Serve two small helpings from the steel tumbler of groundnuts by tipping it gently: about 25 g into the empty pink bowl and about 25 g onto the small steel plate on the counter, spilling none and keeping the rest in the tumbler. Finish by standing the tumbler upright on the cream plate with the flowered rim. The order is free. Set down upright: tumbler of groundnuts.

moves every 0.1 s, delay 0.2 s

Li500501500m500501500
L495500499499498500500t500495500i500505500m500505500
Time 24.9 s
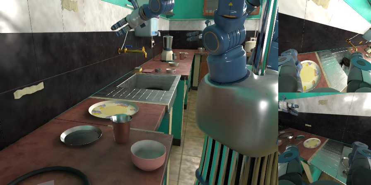C517 R588511583403516480481503598115t500428616i515570617m485570617e671449546 L488493490440529574561458567115t500572616i515429617m485429617e562437399

L487501497498494501500
L480503497497490502500t500495500i500505500m500505500
L475504497496487502500t500496500i500504500m500504500
L473509498496485502500i500501500m500501500
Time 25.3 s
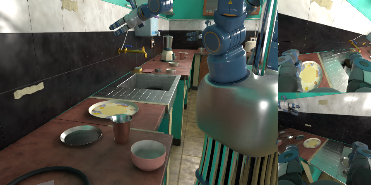C517 R588511583403516480481503598115t500428616i515570617m485570617e671449546 L484493490435530570558459571111t500568616i515434618m485434618e562435402

L475514499495484502500t500494502i500504501m500504501
L479521500495483503500t500498500i500502500m500502500
L484527502495483503500t500495501i500504501m500504501
L490534504494482502500t500489502i500509502m500509502
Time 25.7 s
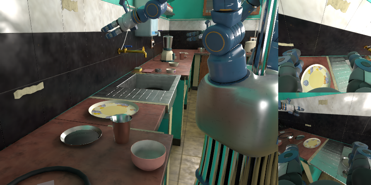C517 R588511583403516481481503598115t500428616i515570617m485570617e671449546 L472500489419532548539467586103t500563617i515438618m485438618e554428423

L495539506494482502500t500499500i500501500m500501500
L503545505495483502500t500495501i500505501m500505501
L509548503495483503500t500506498i500495498m500495498
L514548499495484503500t500500499i500500499m500500499
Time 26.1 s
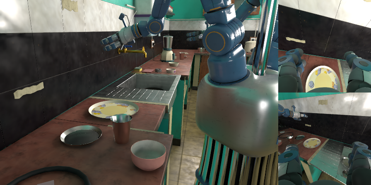C517 R588511583403516481481503598115t500428616i515570617m485570617e671449546 L470517492408532523516476596094t500558618i515442619m485442619e538432446

L518547496495485503500t500505498i500496498m500496498
L521546490495485502500i500498499m500498499
L523544486496485502500
L524541481496484502500
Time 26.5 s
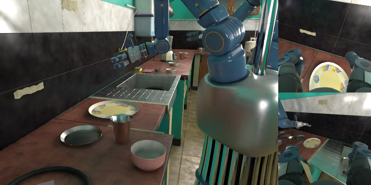C517 R588511583403516481481503598115t500428616i515570617m485570617e671449546 L477538490404529498493484598099t500561616i515440618m485440618e526446473

L525539477495484502500
L525535472494484502500
L524531468495483502500
L523526465495483503500
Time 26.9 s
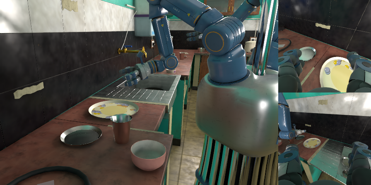C517 R588511583403516481481503598115t500428616i515570617m485570617e671449546 L488555480407525474471490595101t500563616i515439617m485439617e521466491

L521522464494483503500
L519518464494483502500
L517515464495482502500
L514513468496483502500
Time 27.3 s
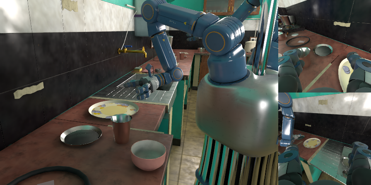C517 R588511583403516480481503598115t500428616i515570617m485570617e671449546 L497565464416518449448496585101t500563616i515439617m485439617e518482498

L511511473496485502500
L507510479496488501500
L503510485497492501500
L500508491498495501500
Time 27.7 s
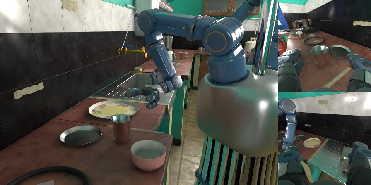C517 R588511583403516480481503598115t500428616i515570617m485570617e671449546 L502570453428512432431499573101t500563616i515439617m485439617e515490497

hold
hold
L500500499
L498505496
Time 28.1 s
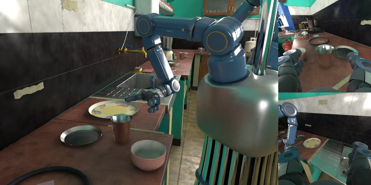C517 R588511583403516480481503598115t500428616i515570617m485570617e671449546 L502572450432510427427500568101t500563616i515439617m485439617e513494496

L494510492
L490515488e491514491
L488518484e490515490
L486519481e492517491
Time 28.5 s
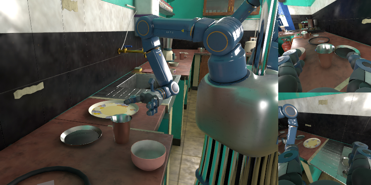C517 R588511583403516480481503598115t500428616i515570617m485570617e671449546 L500576447432510427427500568101t500563616i515439617m485439617e511498494

L484518480e492516490
L484515480e491513488
L485513481t500497500i500502500m500502500
L487509484t500497501
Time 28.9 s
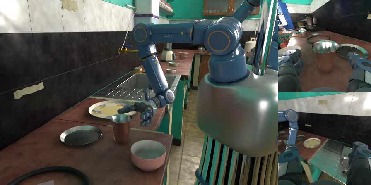C517 R588511583403516480481503598115t500428616i515570617m485570617e671449546 L493584439432510427427500568101t500563616i515439617m485439617e508505490

L488505487t500498500
L491503490
L494501493t500496501i500504501m500504501
Lt500499500i500502500m500502500
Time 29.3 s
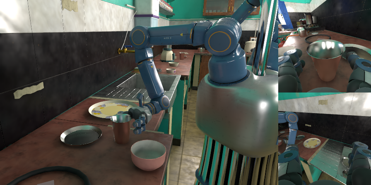C517 R588511583403516480481503598115t500428616i515570617m485570617e671449546 L488587433432510427427500568097t500560616i515441617m485441617e505508486

Lt500499500
Lt500495501i500505501m500504501
Lt500497500i500504500m500504500
L500500499i500504500m500504500
Lt500498499i500503499m500503499
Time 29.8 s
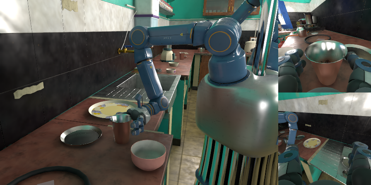C517 R588511583403516480481503598115t500428616i515570617m485570617e671449546 L487587432432510427427500568093t500558617i515443618m485443618e505508486

Lt500498499i500504499m500504499
Lt500497500i500504500m500504500
Lt500496500i500505500m500505500
Lt500496500i500506500m500506500
Lt500496500
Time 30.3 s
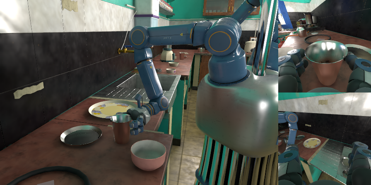C517 R588511583403516480481503598115t500428616i515570617m485570617e671449546 L487587432432510427427500568081t500553616i515450617m485450617e505508485

Lt500496500i500505500m500505500
Lt500501500i500505500m500505500
Lt500501500i500505500m500505500
Li500505500m500505500
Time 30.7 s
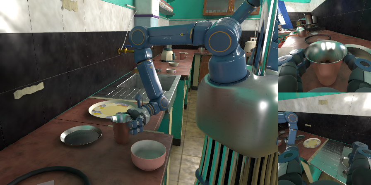C517 R588511583403516480481503598115t500428616i515570617m485570617e671449546 L487587432432510427427500568072t500550616i515455617m485455617e505508485

Li500505500m500505500
Li500500501m500505500
Li500499500m500505500
Lm500505500
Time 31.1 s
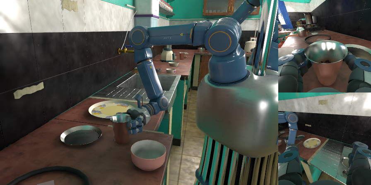C517 R588511583403516480481503598115t500428616i515570617m485570617e671449546 L487587432432510427427500568069t500551616i515459617m485460617e505508485

Lt500501500m500505500
Lt500499500i500502500m500501500
Lt500494500i500505499m500504499
Lt500489499i500509498m500506498
Lt500488499i500509498m500508498
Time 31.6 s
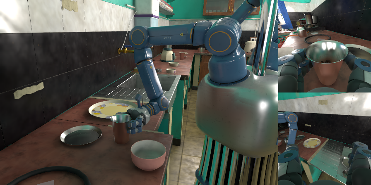C517 R588511583403516480481503598115t500428616i515570617m485570617e671449546 L487587432432510427427500568069t500552616i515458618m485463617e505508485

Lt500488499i500509499m500509498
Lt500488499i500510499m500510498
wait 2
L502489499500499498500
L505479497499498496500
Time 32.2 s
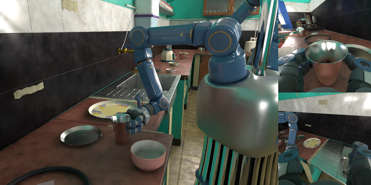C517 R588511583403516480481503598115t500428616i515570617m485570617e671449546 L487587432432510427427500568064t500549616i515460617m485464617e505508485

L510472492498495494500
L515470488498492491500
L519473485498490488500
L522477483497489487500
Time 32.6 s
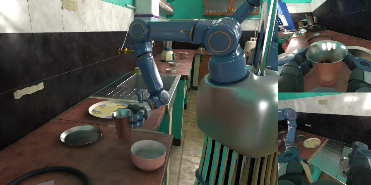C517 R588511583403516480481503598115t500428616i515570617m485570617e671449546 L490578430437514424424507564064t500549616i515460617m484464617e505495483

L523482482497489487500
L522486482498489487500
L521489483499489486500
L521491483500489486500
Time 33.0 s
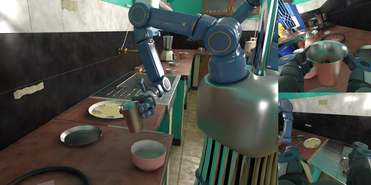C517 R588511583403516480481503598115t500428616i515570617m485570617e671449546 L499569422453521414418525551064t500549616i515460617m484464617e505482477

L520493483500490486500e498482478
L519494484501490485500
L519496484501490485500
L518497485502490486500
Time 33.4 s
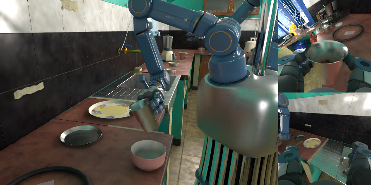C517 R588511583403516480481503598115t500428616i515570617m485570617e671449546 L508565415473529408418543538064t500549616i515460617m484464617e504473468

L517498485502491486500
L516499485503491485500
L515501486504492484500
L513502488504493485500
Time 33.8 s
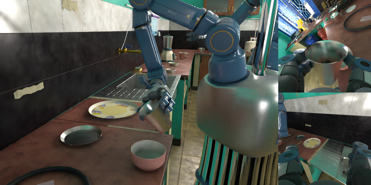C517 R588511583403516480481503598115t500428616i515570617m485570617e671449546 L516564408493535407425560528064t500549616i515460617m484464617e504469460

L511504489504493485500
L509506490505494484500
L506507491505496485500
L504507494504497487500
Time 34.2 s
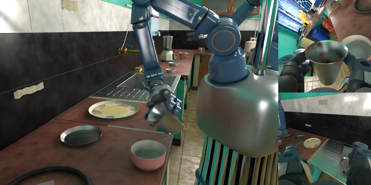C517 R588511583403516480481503598115t500428616i515570617m485570617e671449546 L521566403513540409438574524064t500549616i515460617m484464617e504467453

L501507497504498489500
L500506498503499492500
L500503499502500496500
hold
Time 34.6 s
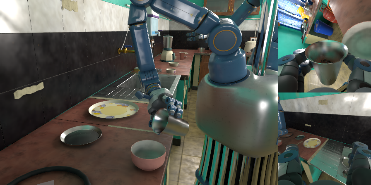C517 R588511583403516480481503598115t500428616i515570617m485570617e671449546 L522569401524543413452583527064t500549616i515460617m484464617e503469450

L500499500
hold
hold
hold
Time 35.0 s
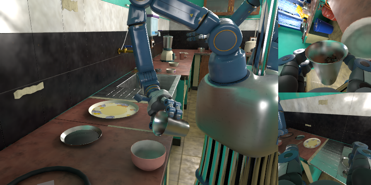C517 R588511583403516480481503598115t500428616i515570617m485570617e671449546 L522570401525543413453584528064t500549616i515460617m484464617e503469449

hold
hold
hold
L498502498501500496500
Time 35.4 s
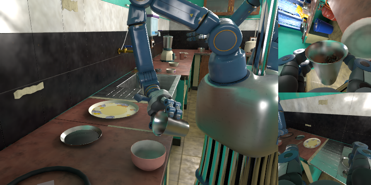C517 R588511583403516480481503598115t500428616i515570617m485570617e671449546 L522570401525543413453584528064t500549616i515460617m484464617e503469449

L497503497503500492500
L495504495504500488500
L494503494505500486500
L493503494506500485500
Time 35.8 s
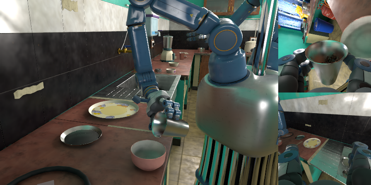C517 R588511583403516480481503598115t500428616i515570617m485570617e671449546 L521571400528543414460586531064t500549616i515460617m484464617e502470447

L493503494506500486500
L493504495505500487500
L494503497504500488500
L495502498503500491500
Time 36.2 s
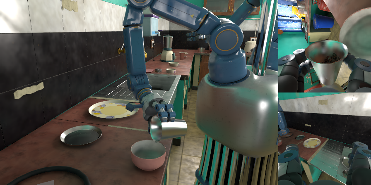C517 R588511583403516480481503598115t500428616i515570617m485570617e671449546 L518572397538543418479590538064t500549616i515460617m484464617e501472443

L497502498503500493500i502510498m501509498
L498501499502500494500
L500500500501500495500t500487499i500510498m500510498
L509499503
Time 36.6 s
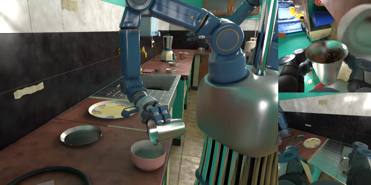C517 R588511583403516480481503598115t500428616i515570617m485570617e671449546 L516574396543541420492590542064t500549616i515460617m485464617e500474441

L516499506501500499500
L507499503
L494499498501500499500
L488499495
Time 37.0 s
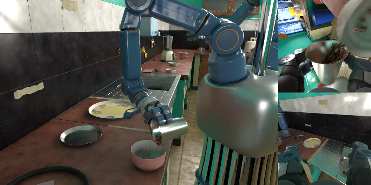C517 R588511583403516480481503598115t500428616i515570617m485570617e671449546 L520574398545541420495590543064t500549616i515460617m484464618e500474442

L491500496500500499500
L504500501500500499500
L514499505500500499500
L507499503
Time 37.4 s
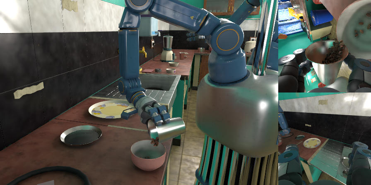C517 R588511583403516480481503598115t500428616i515570617m485570617e671449546 L516574396545540421496590543064t500549616i515460617m484464618e500475441

L495499498500500499500
L489499495
L491500496501500499500
L503499501e500500496
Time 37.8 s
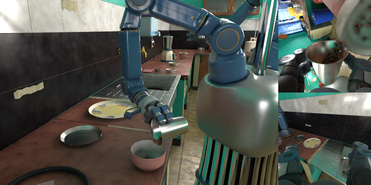C517 R588511583403516480481503598115t500428616i515570617m485570617e671449546 L518573397546540421497590544064t500549616i515460617m484464618e500475441

L514499505500500499500
L508499502500500499500
L495500498
L488499496501500499500
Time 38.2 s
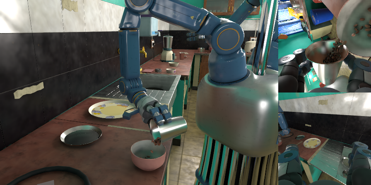C517 R588511583403516480481503598115t500428616i515570617m485570617e671449546 L520573397547540421499590544064t500549616i515460617m484464618e500474440

L489499496
L493499497
hold
L500500500
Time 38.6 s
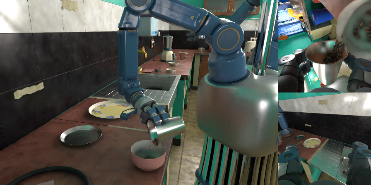C517 R588511583403516480481503598115t500428616i515570617m485570617e671449546 L515573396547540421499589545064t500549616i515460617m484464618e500475439

hold
hold
hold
L508499504500500499500
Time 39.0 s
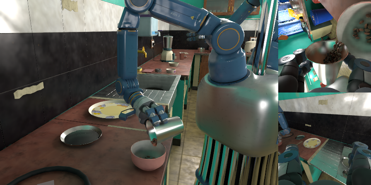C517 R588511583403516480481503598115t500428616i515570617m485570617e671449546 L515573396547540421499589545064t500549616i515460617m484464618e500475439

L514499507
L504500504
L490500499
L484500496500500499500
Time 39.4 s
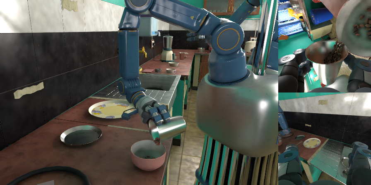C517 R588511583403516480481503598115t500428616i515570617m485570617e671449546 L518573398547540421500589545064t500549616i515460617m484464618e500475440

L486500497
L499499502500500499500
L510499506501500499500
L505500503
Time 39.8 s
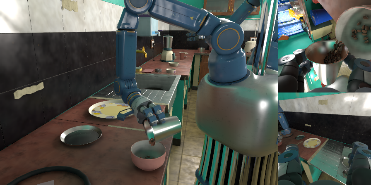C517 R588511583403516480481503598115t500428616i515570617m485570617e671449546 L513573397547539421501589545064t500549616i515460617m484464618e500475440

L494500497
L489499495500500499500
L489499496
L494499498
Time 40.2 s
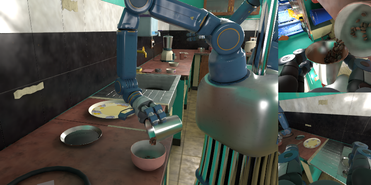C517 R588511583403516480481503598115t500428616i515570617m485570617e671449546 L513573397548539421502589546064t500549616i515460617m484464618e500475440

hold
hold
hold
hold
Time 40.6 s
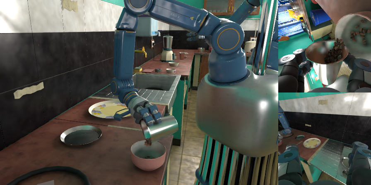C517 R588511583403516480481503598115t500428616i515570617m485570617e671449546 L511573396548539421502589546064t500549616i515460617m484464618e500476439

hold
hold
hold
hold
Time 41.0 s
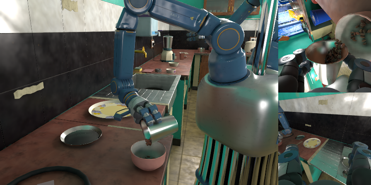C517 R588511583403516480481503598115t500428616i515570617m485570617e671449546 L511573396548539421502589546064t500549616i515460617m484464618e500476439

hold
hold
hold
hold
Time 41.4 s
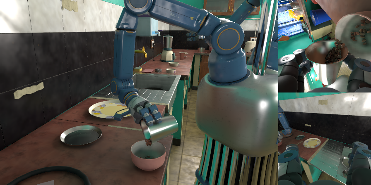C517 R588511583403516480481503598115t500428616i515570617m485570617e671449546 L511573396548539421502589546064t500549616i515460617m484464618e500476439

L502500500
L510500503
L516500506
L507499503
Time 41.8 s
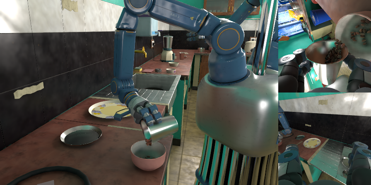C517 R588511583403516480481503598115t500428616i515570617m485570617e671449546 L512573397548539421502589546064t500549616i515460617m484464618e500476440

L495499498
L489499495501499499500
L491500496
L504500501500500499500
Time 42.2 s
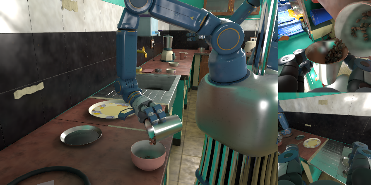C517 R588511583403516480481503598115t500428616i515570617m485570617e671449546 L514573397548539421502589545064t500549616i515460617m484464618e500475440

L514499506
L507499503
L494499498
L489500495
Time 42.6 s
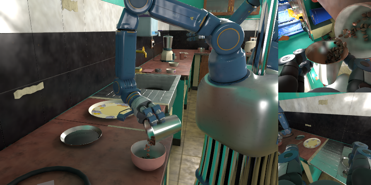C517 R588511583403516480481503598115t500428616i515570617m485570617e671449546 L514573398549539422503589546064t500549616i515460617m484464618e500475440

L490500495500500499500
L494499497
hold
hold
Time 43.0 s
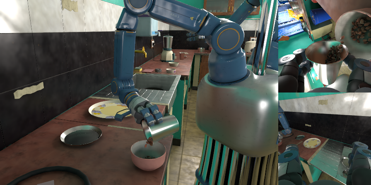C517 R588511583403516480481503598115t500428616i515570617m485570617e671449546 L511573396549539422503589546064t500549616i515460617m484464618e499476439

hold
hold
hold
hold
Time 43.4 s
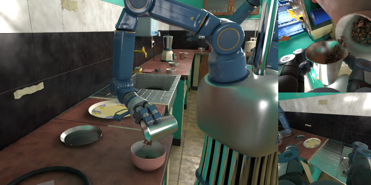C517 R588511583403516480481503598115t500428616i515570617m485570617e671449546 L510573396549538422504589546064t500549616i515460617m484464618e499476439

hold
hold
hold
hold
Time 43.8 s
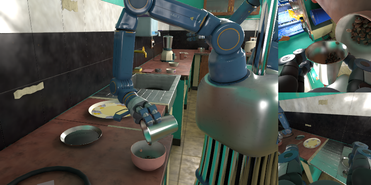C517 R588511583403516480481503598115t500428616i515570617m485570617e671449546 L510573396549538422504589546064t500549616i515460617m484464618e499476439

hold
hold
hold
hold
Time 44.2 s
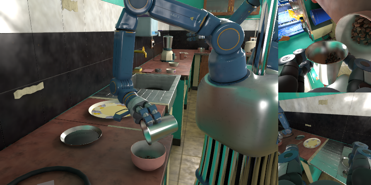C517 R588511583403516480481503598115t500428616i515570617m485570617e671449546 L510573396549538422504589546064t500549616i515460617m484464618e499476439

L500500500500500501500
L502501501499500504500
L504501501498500507500
L505500502496500510500
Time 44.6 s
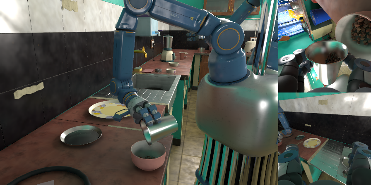C517 R588511583403516480481503598115t500428616i515570617m485570617e671449546 L510573396548539422502589546064t500549616i515460617m484464618e500476440

L506499502495500513500
L507497503494500515500
L508495503494500516500
L508494503494500517500
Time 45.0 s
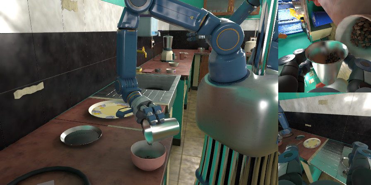C517 R588511583403516480481503598115t500428616i515570617m485570617e671449546 L513573397541542419487591540064t500549616i515460617m484464618e500473443

L508494502494500517500
L508494503494500517500
L507494503494500517500e503495507
L503492503494501516500
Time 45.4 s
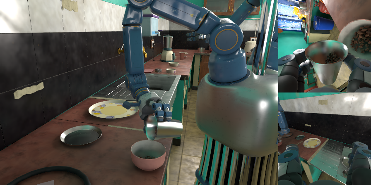C517 R588511583403516480481503598115t500428616i515570617m485570617e671449546 L516571398530543415464588532064t500549616i515460617m484464618e502470447

L498491504494502516500
L490491509494505516500
L482493513495508515500
L472497516496511513500
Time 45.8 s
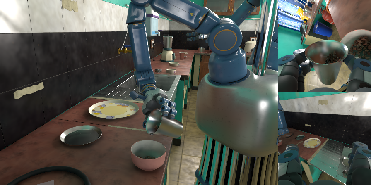C517 R588511583403516480481503598115t500428616i515570617m485570617e671449546 L517568400517542411443578526064t500549616i515460617m484464618e504467452

L466500519497513511500
L460502521498515509500
L457504522499516508500
L456505523500516506500
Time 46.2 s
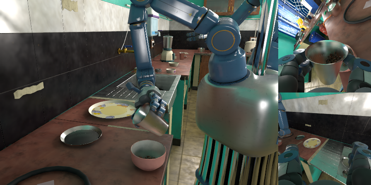C517 R588511583403516480481503598115t500428616i515570617m485570617e671449546 L504567408493538408434568533064t500549616i515460617m484464618e504469460

L455506523500517504500
L455508522500517502500
L456509522500516500500
L456511522500516498500e497511505
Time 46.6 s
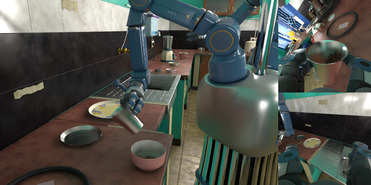C517 R588511583403516480481503598115t500428616i515570617m485570617e671449546 L484569418468536413439563548064t500549616i515460617m484464618e504473466

L457512521499516496500e496512503
L463513517498514493500
L470513514497511491500
L482510509497506491500
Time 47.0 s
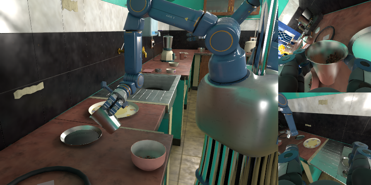C517 R588511583403516480481503598115t500428616i515570617m485570617e671449546 L465574428450537422455566560064t500549616i515460617m484464618e503478469

L492507504497503492500
L497504501
hold
hold
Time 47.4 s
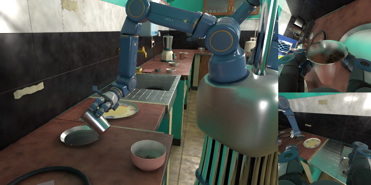C517 R588511583403516480481503598115t500428616i515570617m485570617e671449546 L458579431448540424468573560064t500549616i515460617m484464618e502481470

hold
hold
hold
L501499499
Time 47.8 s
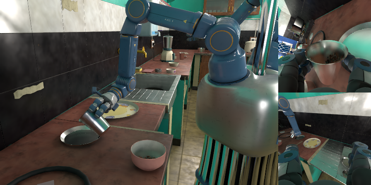C517 R588511583403516480481503598115t500428616i515570617m485570617e671449546 L458579431448540424468573560064t500549616i515460617m484464618e502481470

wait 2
L500499500
hold
L500499500500500499500
L499501500498500496500
L497503500496500492500
L495506502495500488500
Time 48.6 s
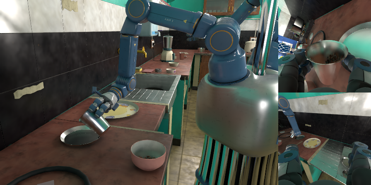C517 R588511583403516480481503598115t500428616i515570617m485570617e671449546 L458579431449540424469574560064t500549616i515460617m484464618e502481469

L494508502494500485500
L493508502493500484500
L492508503493500484500
L491507503493500484500
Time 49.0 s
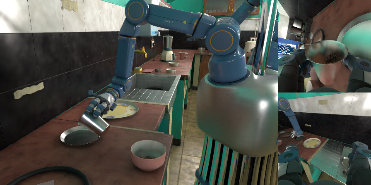C517 R588511583403516480481503598115t500428616i515570617m485570617e671449546 L456582432457543420484583553064t500549616i515460617m484464618e501485470

L491505503493500484500
L492505503494500484500
L492505503494501485500
L493505502494501486500
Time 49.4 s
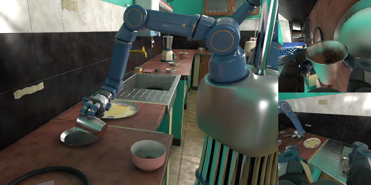C517 R588511583403516480481503598115t500428616i515570617m485570617e671449546 L452585433468543416505590544064t500549616i515460617m484464618e499491469

L494504502494500488500
L495502503495500490500
L497500502496500491500
L498498501497500494500
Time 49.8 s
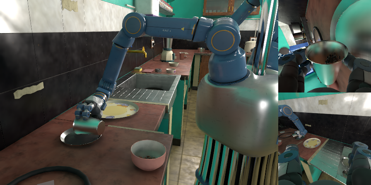C517 R588511583403516480481503598115t500428616i515570617m485570617e671449546 L449587434476541412523590536064t500549616i515460617m484464618e498498469

L500498499498500496500
L509499496
L516499493500500499500
L507499497500500499500
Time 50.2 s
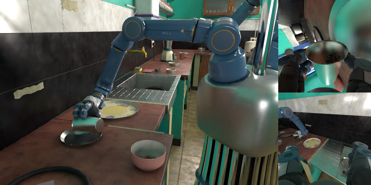C517 R588511583403516480481503598115t500428616i515570617m485570617e671449546 L449587434479540410531589532064t500549616i515460617m484464618e498498469

L494499502
L489500505499500499500
L492500504
L504499498
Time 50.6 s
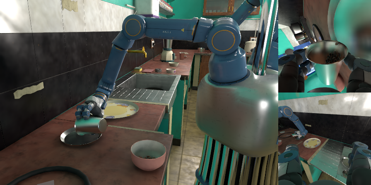C517 R588511583403516480481503598115t500428616i515570617m485570617e671449546 L450586434480540410532589532064t500549616i515460617m484464618e498499469

L514498493
L507499497500500499500
L495500503
L489500505
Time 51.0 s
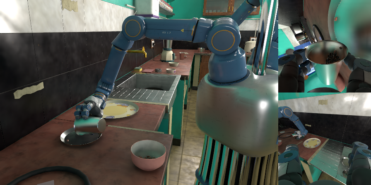C517 R588511583403516480481503598115t500428616i515570617m485570617e671449546 L452586433480539410533589531064t500549616i515460617m484464618e498498469

L491500503
L504499498499500499500
L514499494
L507499497
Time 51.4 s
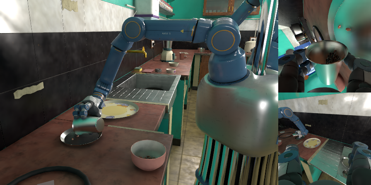C517 R588511583403516480481503598115t500428616i515570617m485570617e671449546 L448587434480539410533589531064t500549616i515460617m484464618e498499469

L495499502
L489499505500500499500
L491500504
L504499498
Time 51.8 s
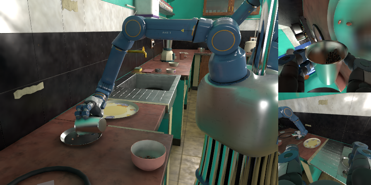C517 R588511583403516480481503598115t500428616i515570617m485570617e671449546 L450586434481539410534589531064t500549616i515460617m484464618e498499469

L514499493
L507499497499500499500
L495499502
L489500505
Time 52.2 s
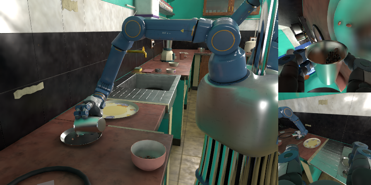C517 R588511583403516480481503598115t500428616i515570617m485570617e671449546 L451586433481539410535589531064t500549616i515460617m484464618e498498469

L490500504
L494499503
hold
hold
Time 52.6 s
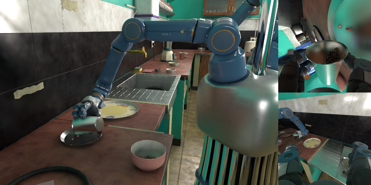C517 R588511583403516480481503598115t500428616i515570617m485570617e671449546 L447586435481538410535589530064t500549616i515460617m484464618e498501469

hold
hold
L510499495500500499500
L517499492
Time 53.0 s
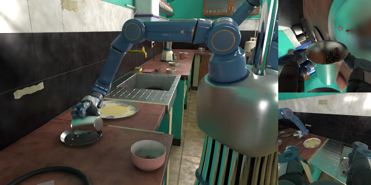C517 R588511583403516480481503598115t500428616i515570617m485570617e671449546 L447586435481538410535589530064t500549616i515460617m484464618e498501469

L508499496
L495500502
L489500505
L492500504
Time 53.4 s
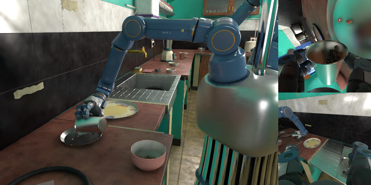C517 R588511583403516480481503598115t500428616i515570617m485570617e671449546 L451586433481538410536588530064t500549616i515460617m484464618e498499469

L504499498
L514499493
L507499497500500499500
L495499503
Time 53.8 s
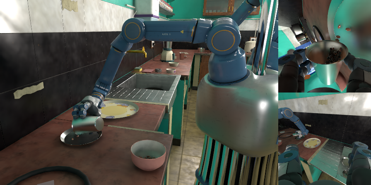C517 R588511583403516480481503598115t500428616i515570617m485570617e671449546 L450586434482538410536588530064t500549616i515460617m484464618e498499468

L489500505
L492500503499500500500
L504499498
L514499494
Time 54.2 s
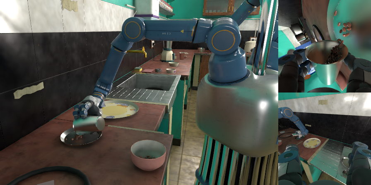C517 R588511583403516480481503598115t500428616i515570617m485570617e671449546 L448586435482539409537588530064t500549616i515460617m484464618e498501469

L507499497
L495499502500500499500
L489500505
L490500504
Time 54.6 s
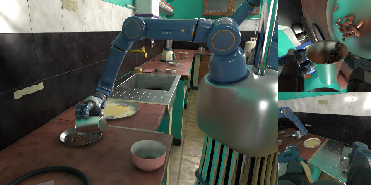C517 R588511583403516480481503598115t500428616i515570617m485570617e671449546 L450586434482538409537588529064t500549616i515460617m484464618e498500469

L495499502
hold
L500500500
hold
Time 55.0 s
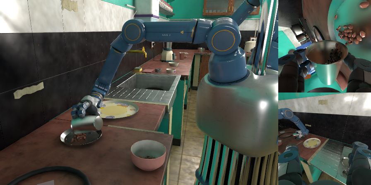C517 R588511583403516480481503598115t500428616i515570617m485570617e671449546 L447586435482538409538588529064t500549616i515460617m484464618e498502469

hold
hold
hold
hold
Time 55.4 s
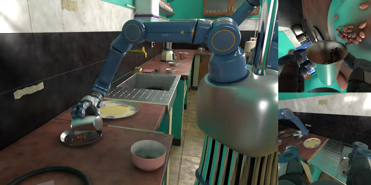C517 R588511583403516480481503598115t500428616i515570617m485570617e671449546 L447586435482538409538588529064t500549616i515460617m484464618e498502469

hold
L510499496
L517499492
L508499496
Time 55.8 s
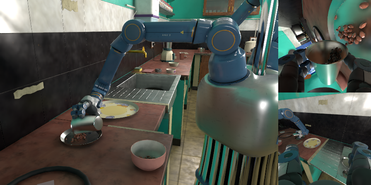C517 R588511583403516480481503598115t500428616i515570617m485570617e671449546 L447586435482538409538588529064t500549616i515460617m484464618e498501469

L495499502
L489500505
L491500504
L504499498
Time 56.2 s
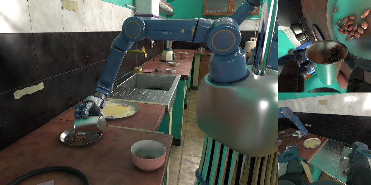C517 R588511583403516480481503598115t500428616i515570617m485570617e671449546 L449586434482538409538588529064t500549616i515460617m484464618e498501468

L514499494
L507499497
L495499502
L490500505500500499500
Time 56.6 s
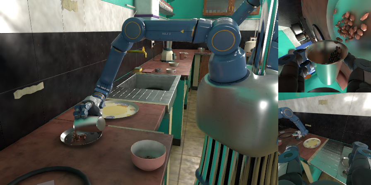C517 R588511583403516480481503598115t500428616i515570617m485570617e671449546 L451586434482538409538588529064t500549616i515460617m484464618e498499468

L490500504
L494500502
hold
hold
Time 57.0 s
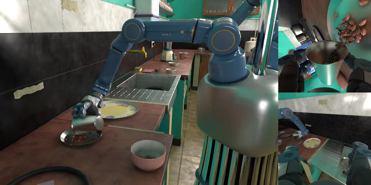C517 R588511583403516480481503598115t500428616i515570617m485570617e671449546 L447586435483538409538588529064t500549616i515460617m484464618e498502468

L500499500
hold
hold
hold
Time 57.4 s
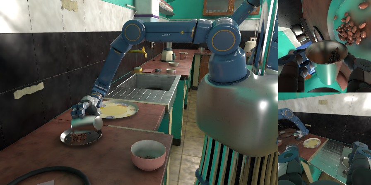C517 R588511583403516480481503598115t500428616i515570617m485570617e671449546 L447586435482538409538588529064t500549616i515460617m484464618e498502469

hold
hold
hold
hold
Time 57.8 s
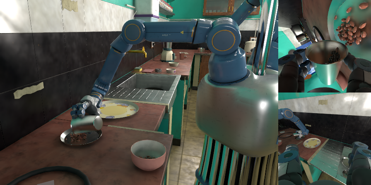C517 R588511583403516480481503598115t500428616i515570617m485570617e671449546 L447586435482538409538588529064t500549616i515460617m484464618e498502469

L502500499
L510500496
L516499493
L508499496
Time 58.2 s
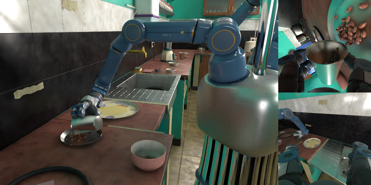C517 R588511583403516480481503598115t500428616i515570617m485570617e671449546 L448586435482538409538588529064t500549616i515460617m484464618e498501468

L495499502
L489500505
L489499504
L494499502
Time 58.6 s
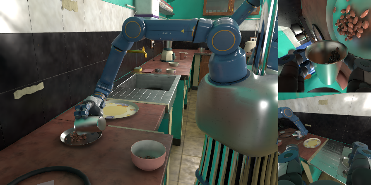C517 R588511583403516480481503598115t500428616i515570617m485570617e671449546 L449586434482538409538588529064t500549616i515460617m484464618e498501468

hold
hold
hold
hold
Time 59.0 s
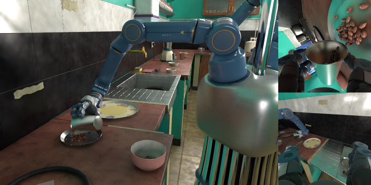C517 R588511583403516480481503598115t500428616i515570617m485570617e671449546 L447586435483538409538588529064t500549616i515460617m484464618e498502468

hold
L510500496
L517500492
L508499496
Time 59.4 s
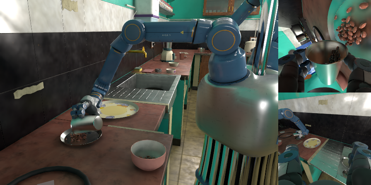C517 R588511583403516480481503598115t500428616i515570617m485570617e671449546 L447586435482538409538588529064t500549616i515460617m484464618e498501468

L495498502
L490500505
L491500504
L504499498
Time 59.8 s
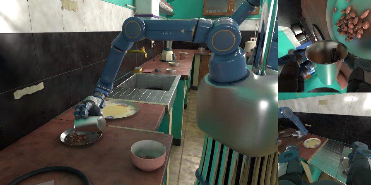C517 R588511583403516480481503598115t500428616i515570617m485570617e671449546 L449586434482538409538588529064t500549616i515460617m484464618e498501468

L515499493
L507499496
L494499502
L489500505
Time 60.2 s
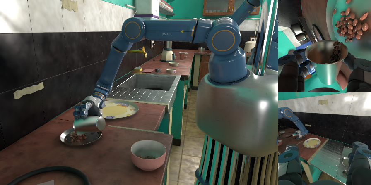C517 R588511583403516480481503598115t500428616i515570617m485570617e671449546 L451586433482538409538588529064t500549616i515460617m484464618e498499468

L490500505
hold
L499500500
hold
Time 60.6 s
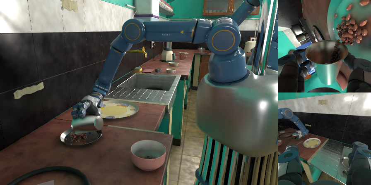C517 R588511583403516480481503598115t500428616i515570617m485570617e671449546 L447586435483538409538588529064t500549616i515460617m484464618e498502468

hold
L500499500
hold
hold
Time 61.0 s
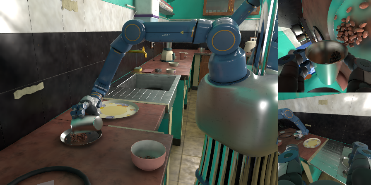C517 R588511583403516480481503598115t500428616i515570617m485570617e671449546 L447586435483538409538588529064t500549616i515460617m484464618e498502468

L500499501
hold
L500500500
hold
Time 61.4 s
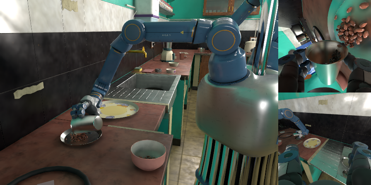C517 R588511583403516480481503598115t500428616i515570617m485570617e671449546 L447586435482538409538588529064t500549616i515460617m484464618e498502468

hold
L500499500
hold
hold
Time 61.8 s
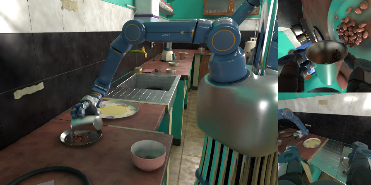C517 R588511583403516480481503598115t500428616i515570617m485570617e671449546 L447586435482538409538588529064t500549616i515460617m484464618e498502468

hold
L502500499501500504500
L503501498503500508500
L505501498505500511500
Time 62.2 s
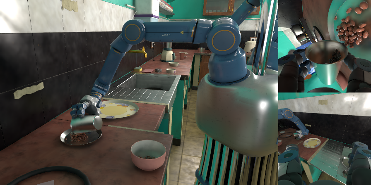C517 R588511583403516480481503598115t500428616i515570617m485570617e671449546 L447586435482538409538588530064t500549616i515460617m484464618e498501468

L506501497506500513500
L508498496506500515500
L509494496507500516500
L508492497508500517500
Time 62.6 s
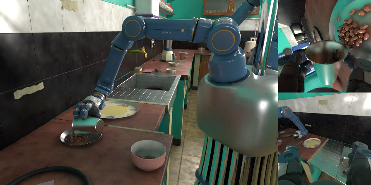C517 R588511583403516480481503598115t500428616i515570617m485570617e671449546 L449587434475541412522591536064t500549616i515460617m484464618e498496469

L508492497508500517500
L508493496507500517500
L507493497507500517500
L506492499507500517500
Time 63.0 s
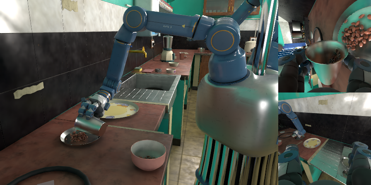C517 R588511583403516480481503598115t500428616i515570617m485570617e671449546 L453584433464543418499588547064t500549616i515460617m484464618e500487469

L506491500507500517500
L505492506508501516500
L505493512508502516500
L506493518507504517500
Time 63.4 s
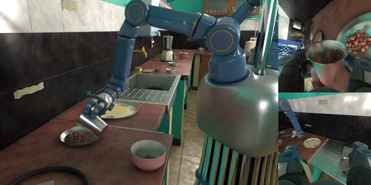C517 R588511583403516480481503598115t500428616i515570617m485570617e671449546 L455580433452542423478579557064t500549616i515460617m484464618e502483471

L507494523507505516500
L507494528508506515500
L507494532508507515500
L507495536509507515500
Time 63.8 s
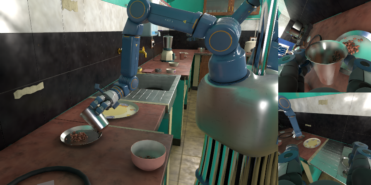C517 R588511583403516480481503598115t500428616i515570617m485570617e671449546 L458578441438537431464565567064t500549616i515460617m484464618e504481476

L507496539509508514500
L507496542509508514500
L508496544509509513500
L508497546509510512500
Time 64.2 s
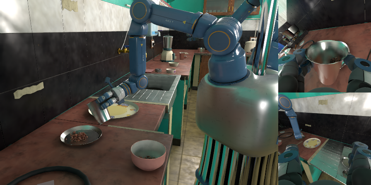C517 R588511583403516480481503598115t500428616i515570617m485570617e671449546 L461576458423531444460546579064t500549616i515460617m484464618e508482484

L508498548510510512500
L508500549511510512500
L508501551510510511500
L508503551510510510500
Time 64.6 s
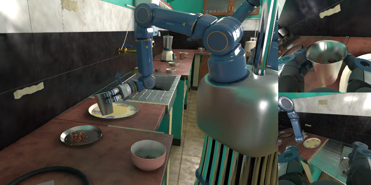C517 R588511583403516480481503598115t500428616i515570617m485570617e671449546 L465575478411522460466526590064t500549616i515460617m484464618e513486493

L508506550510510509500
L507509544509509508500
L505511535507508506500
L504514524505506503500
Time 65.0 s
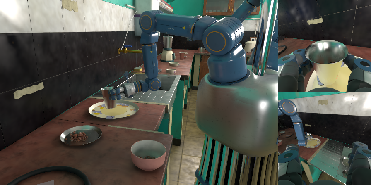C517 R588511583403516480481503598115t500428616i515570617m485570617e671449546 L468577500404514476477507597064t500549616i515460617m484464618e518494502

L503515514503503502500
L501513506
L500511501
L500507499
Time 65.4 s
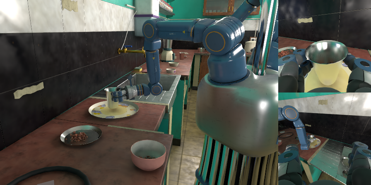C517 R588511583403516480481503598115t500428616i515570617m485570617e671449546 L470583510402510484484500599064t500549616i515460617m484464618e521502505

L500504499500501500500
hold
hold
hold
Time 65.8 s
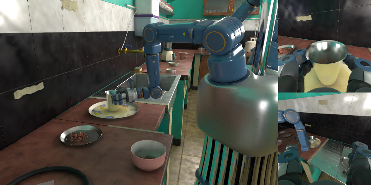C517 R588511583403516480481503598115t500428616i515570617m485570617e671449546 L470586510402510485484500599064t500549616i515460617m484464618e521504505

hold
hold
hold
hold
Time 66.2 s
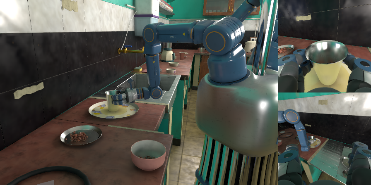C517 R588511583403516480481503598115t500428616i515570617m485570617e671449546 L470586510402510485484500599065t500550616i515460617m484464618e521504505

Lt500493500i500505499m500505499
Lt500501500i500501500m500501500
Li500499500m500499500
Lt500502500i500498500m500498500
Lt500502500i500497500m500497500
Lt500502500i500497500m500497500
Lt500509500i500489500m500488500
Lt500507500m500486500
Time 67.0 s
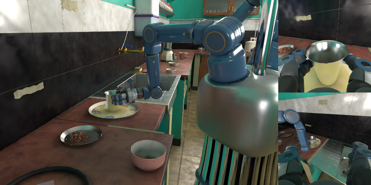C517 R588511583403516480481503598115t500428616i515570617m485570617e671449546 L470586510402510485484500599070t500552616i515458618m484462618e521504505

Lt500505500
Lt500499500
L504500500t500503500i500493500m500491499
L509499501t500509500i500488500m500487499
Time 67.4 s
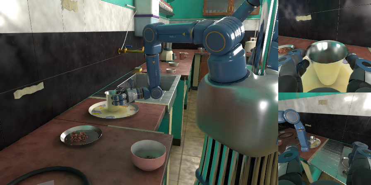C517 R588511583403516480481503598115t500428616i515570617m485570617e671449546 L470586510402510485484500599087t500558616i515448618m484449618e521504505

L515497502m500486499
L521494504i500490500
L527489504
L532483505
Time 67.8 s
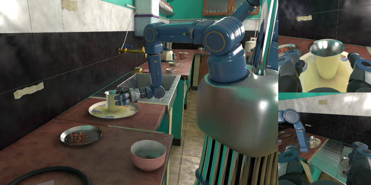C517 R588511583403516480481503598115t500428616i515570617m485570617e671449546 L474585510402510485485500599105t500565616i515439618m484438618e522504506

L533477506
L532472505e517474510
L529469504e522470511
L524468504e521469508
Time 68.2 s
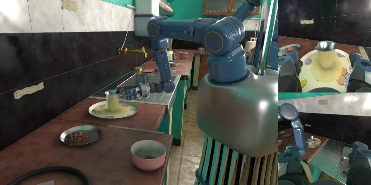C517 R588511583403516480481503598115t500428616i515570617m485570617e671449546 L490576513402511485485500599110t500567616i515434618m484434617e528494511

L518471503e521471506
R500499499 L513476502e518476504
L508484501e510485501
L503492500e504493500
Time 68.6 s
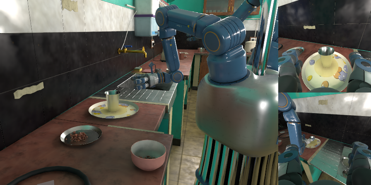C517 R588511583403516480481503598115t500428616i515570617m485570617e671449546 L498563514402510485485500599110t500567616i515434618m484434617e537482514

hold
L500500500
hold
hold
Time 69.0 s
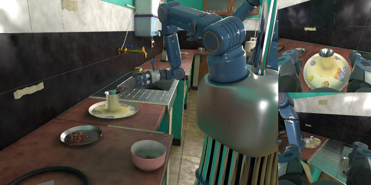C517 R588511583403516480481503598115t500428616i515570617m485570617e671448546 L499561514402510485484500599110t500567616i515434618m484434617e538480514

hold
hold
hold
hold
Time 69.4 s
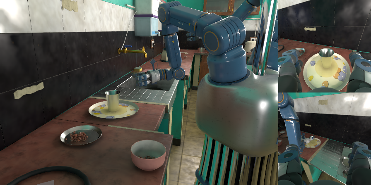C517 R588511583403516480481503598115t500428616i515570617m485570617e671448546 L499561515402510484484500599110t500567616i515434618m484434617e538480514

hold
hold
hold
hold
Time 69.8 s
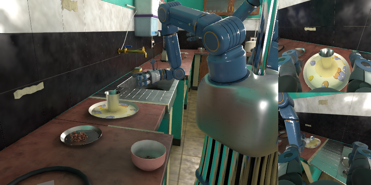C517 R588511583403516480481503598115t500428616i515570617m485570617e671448546 L499561515402510484484500599110t500567616i515434618m484434617e538480514

done
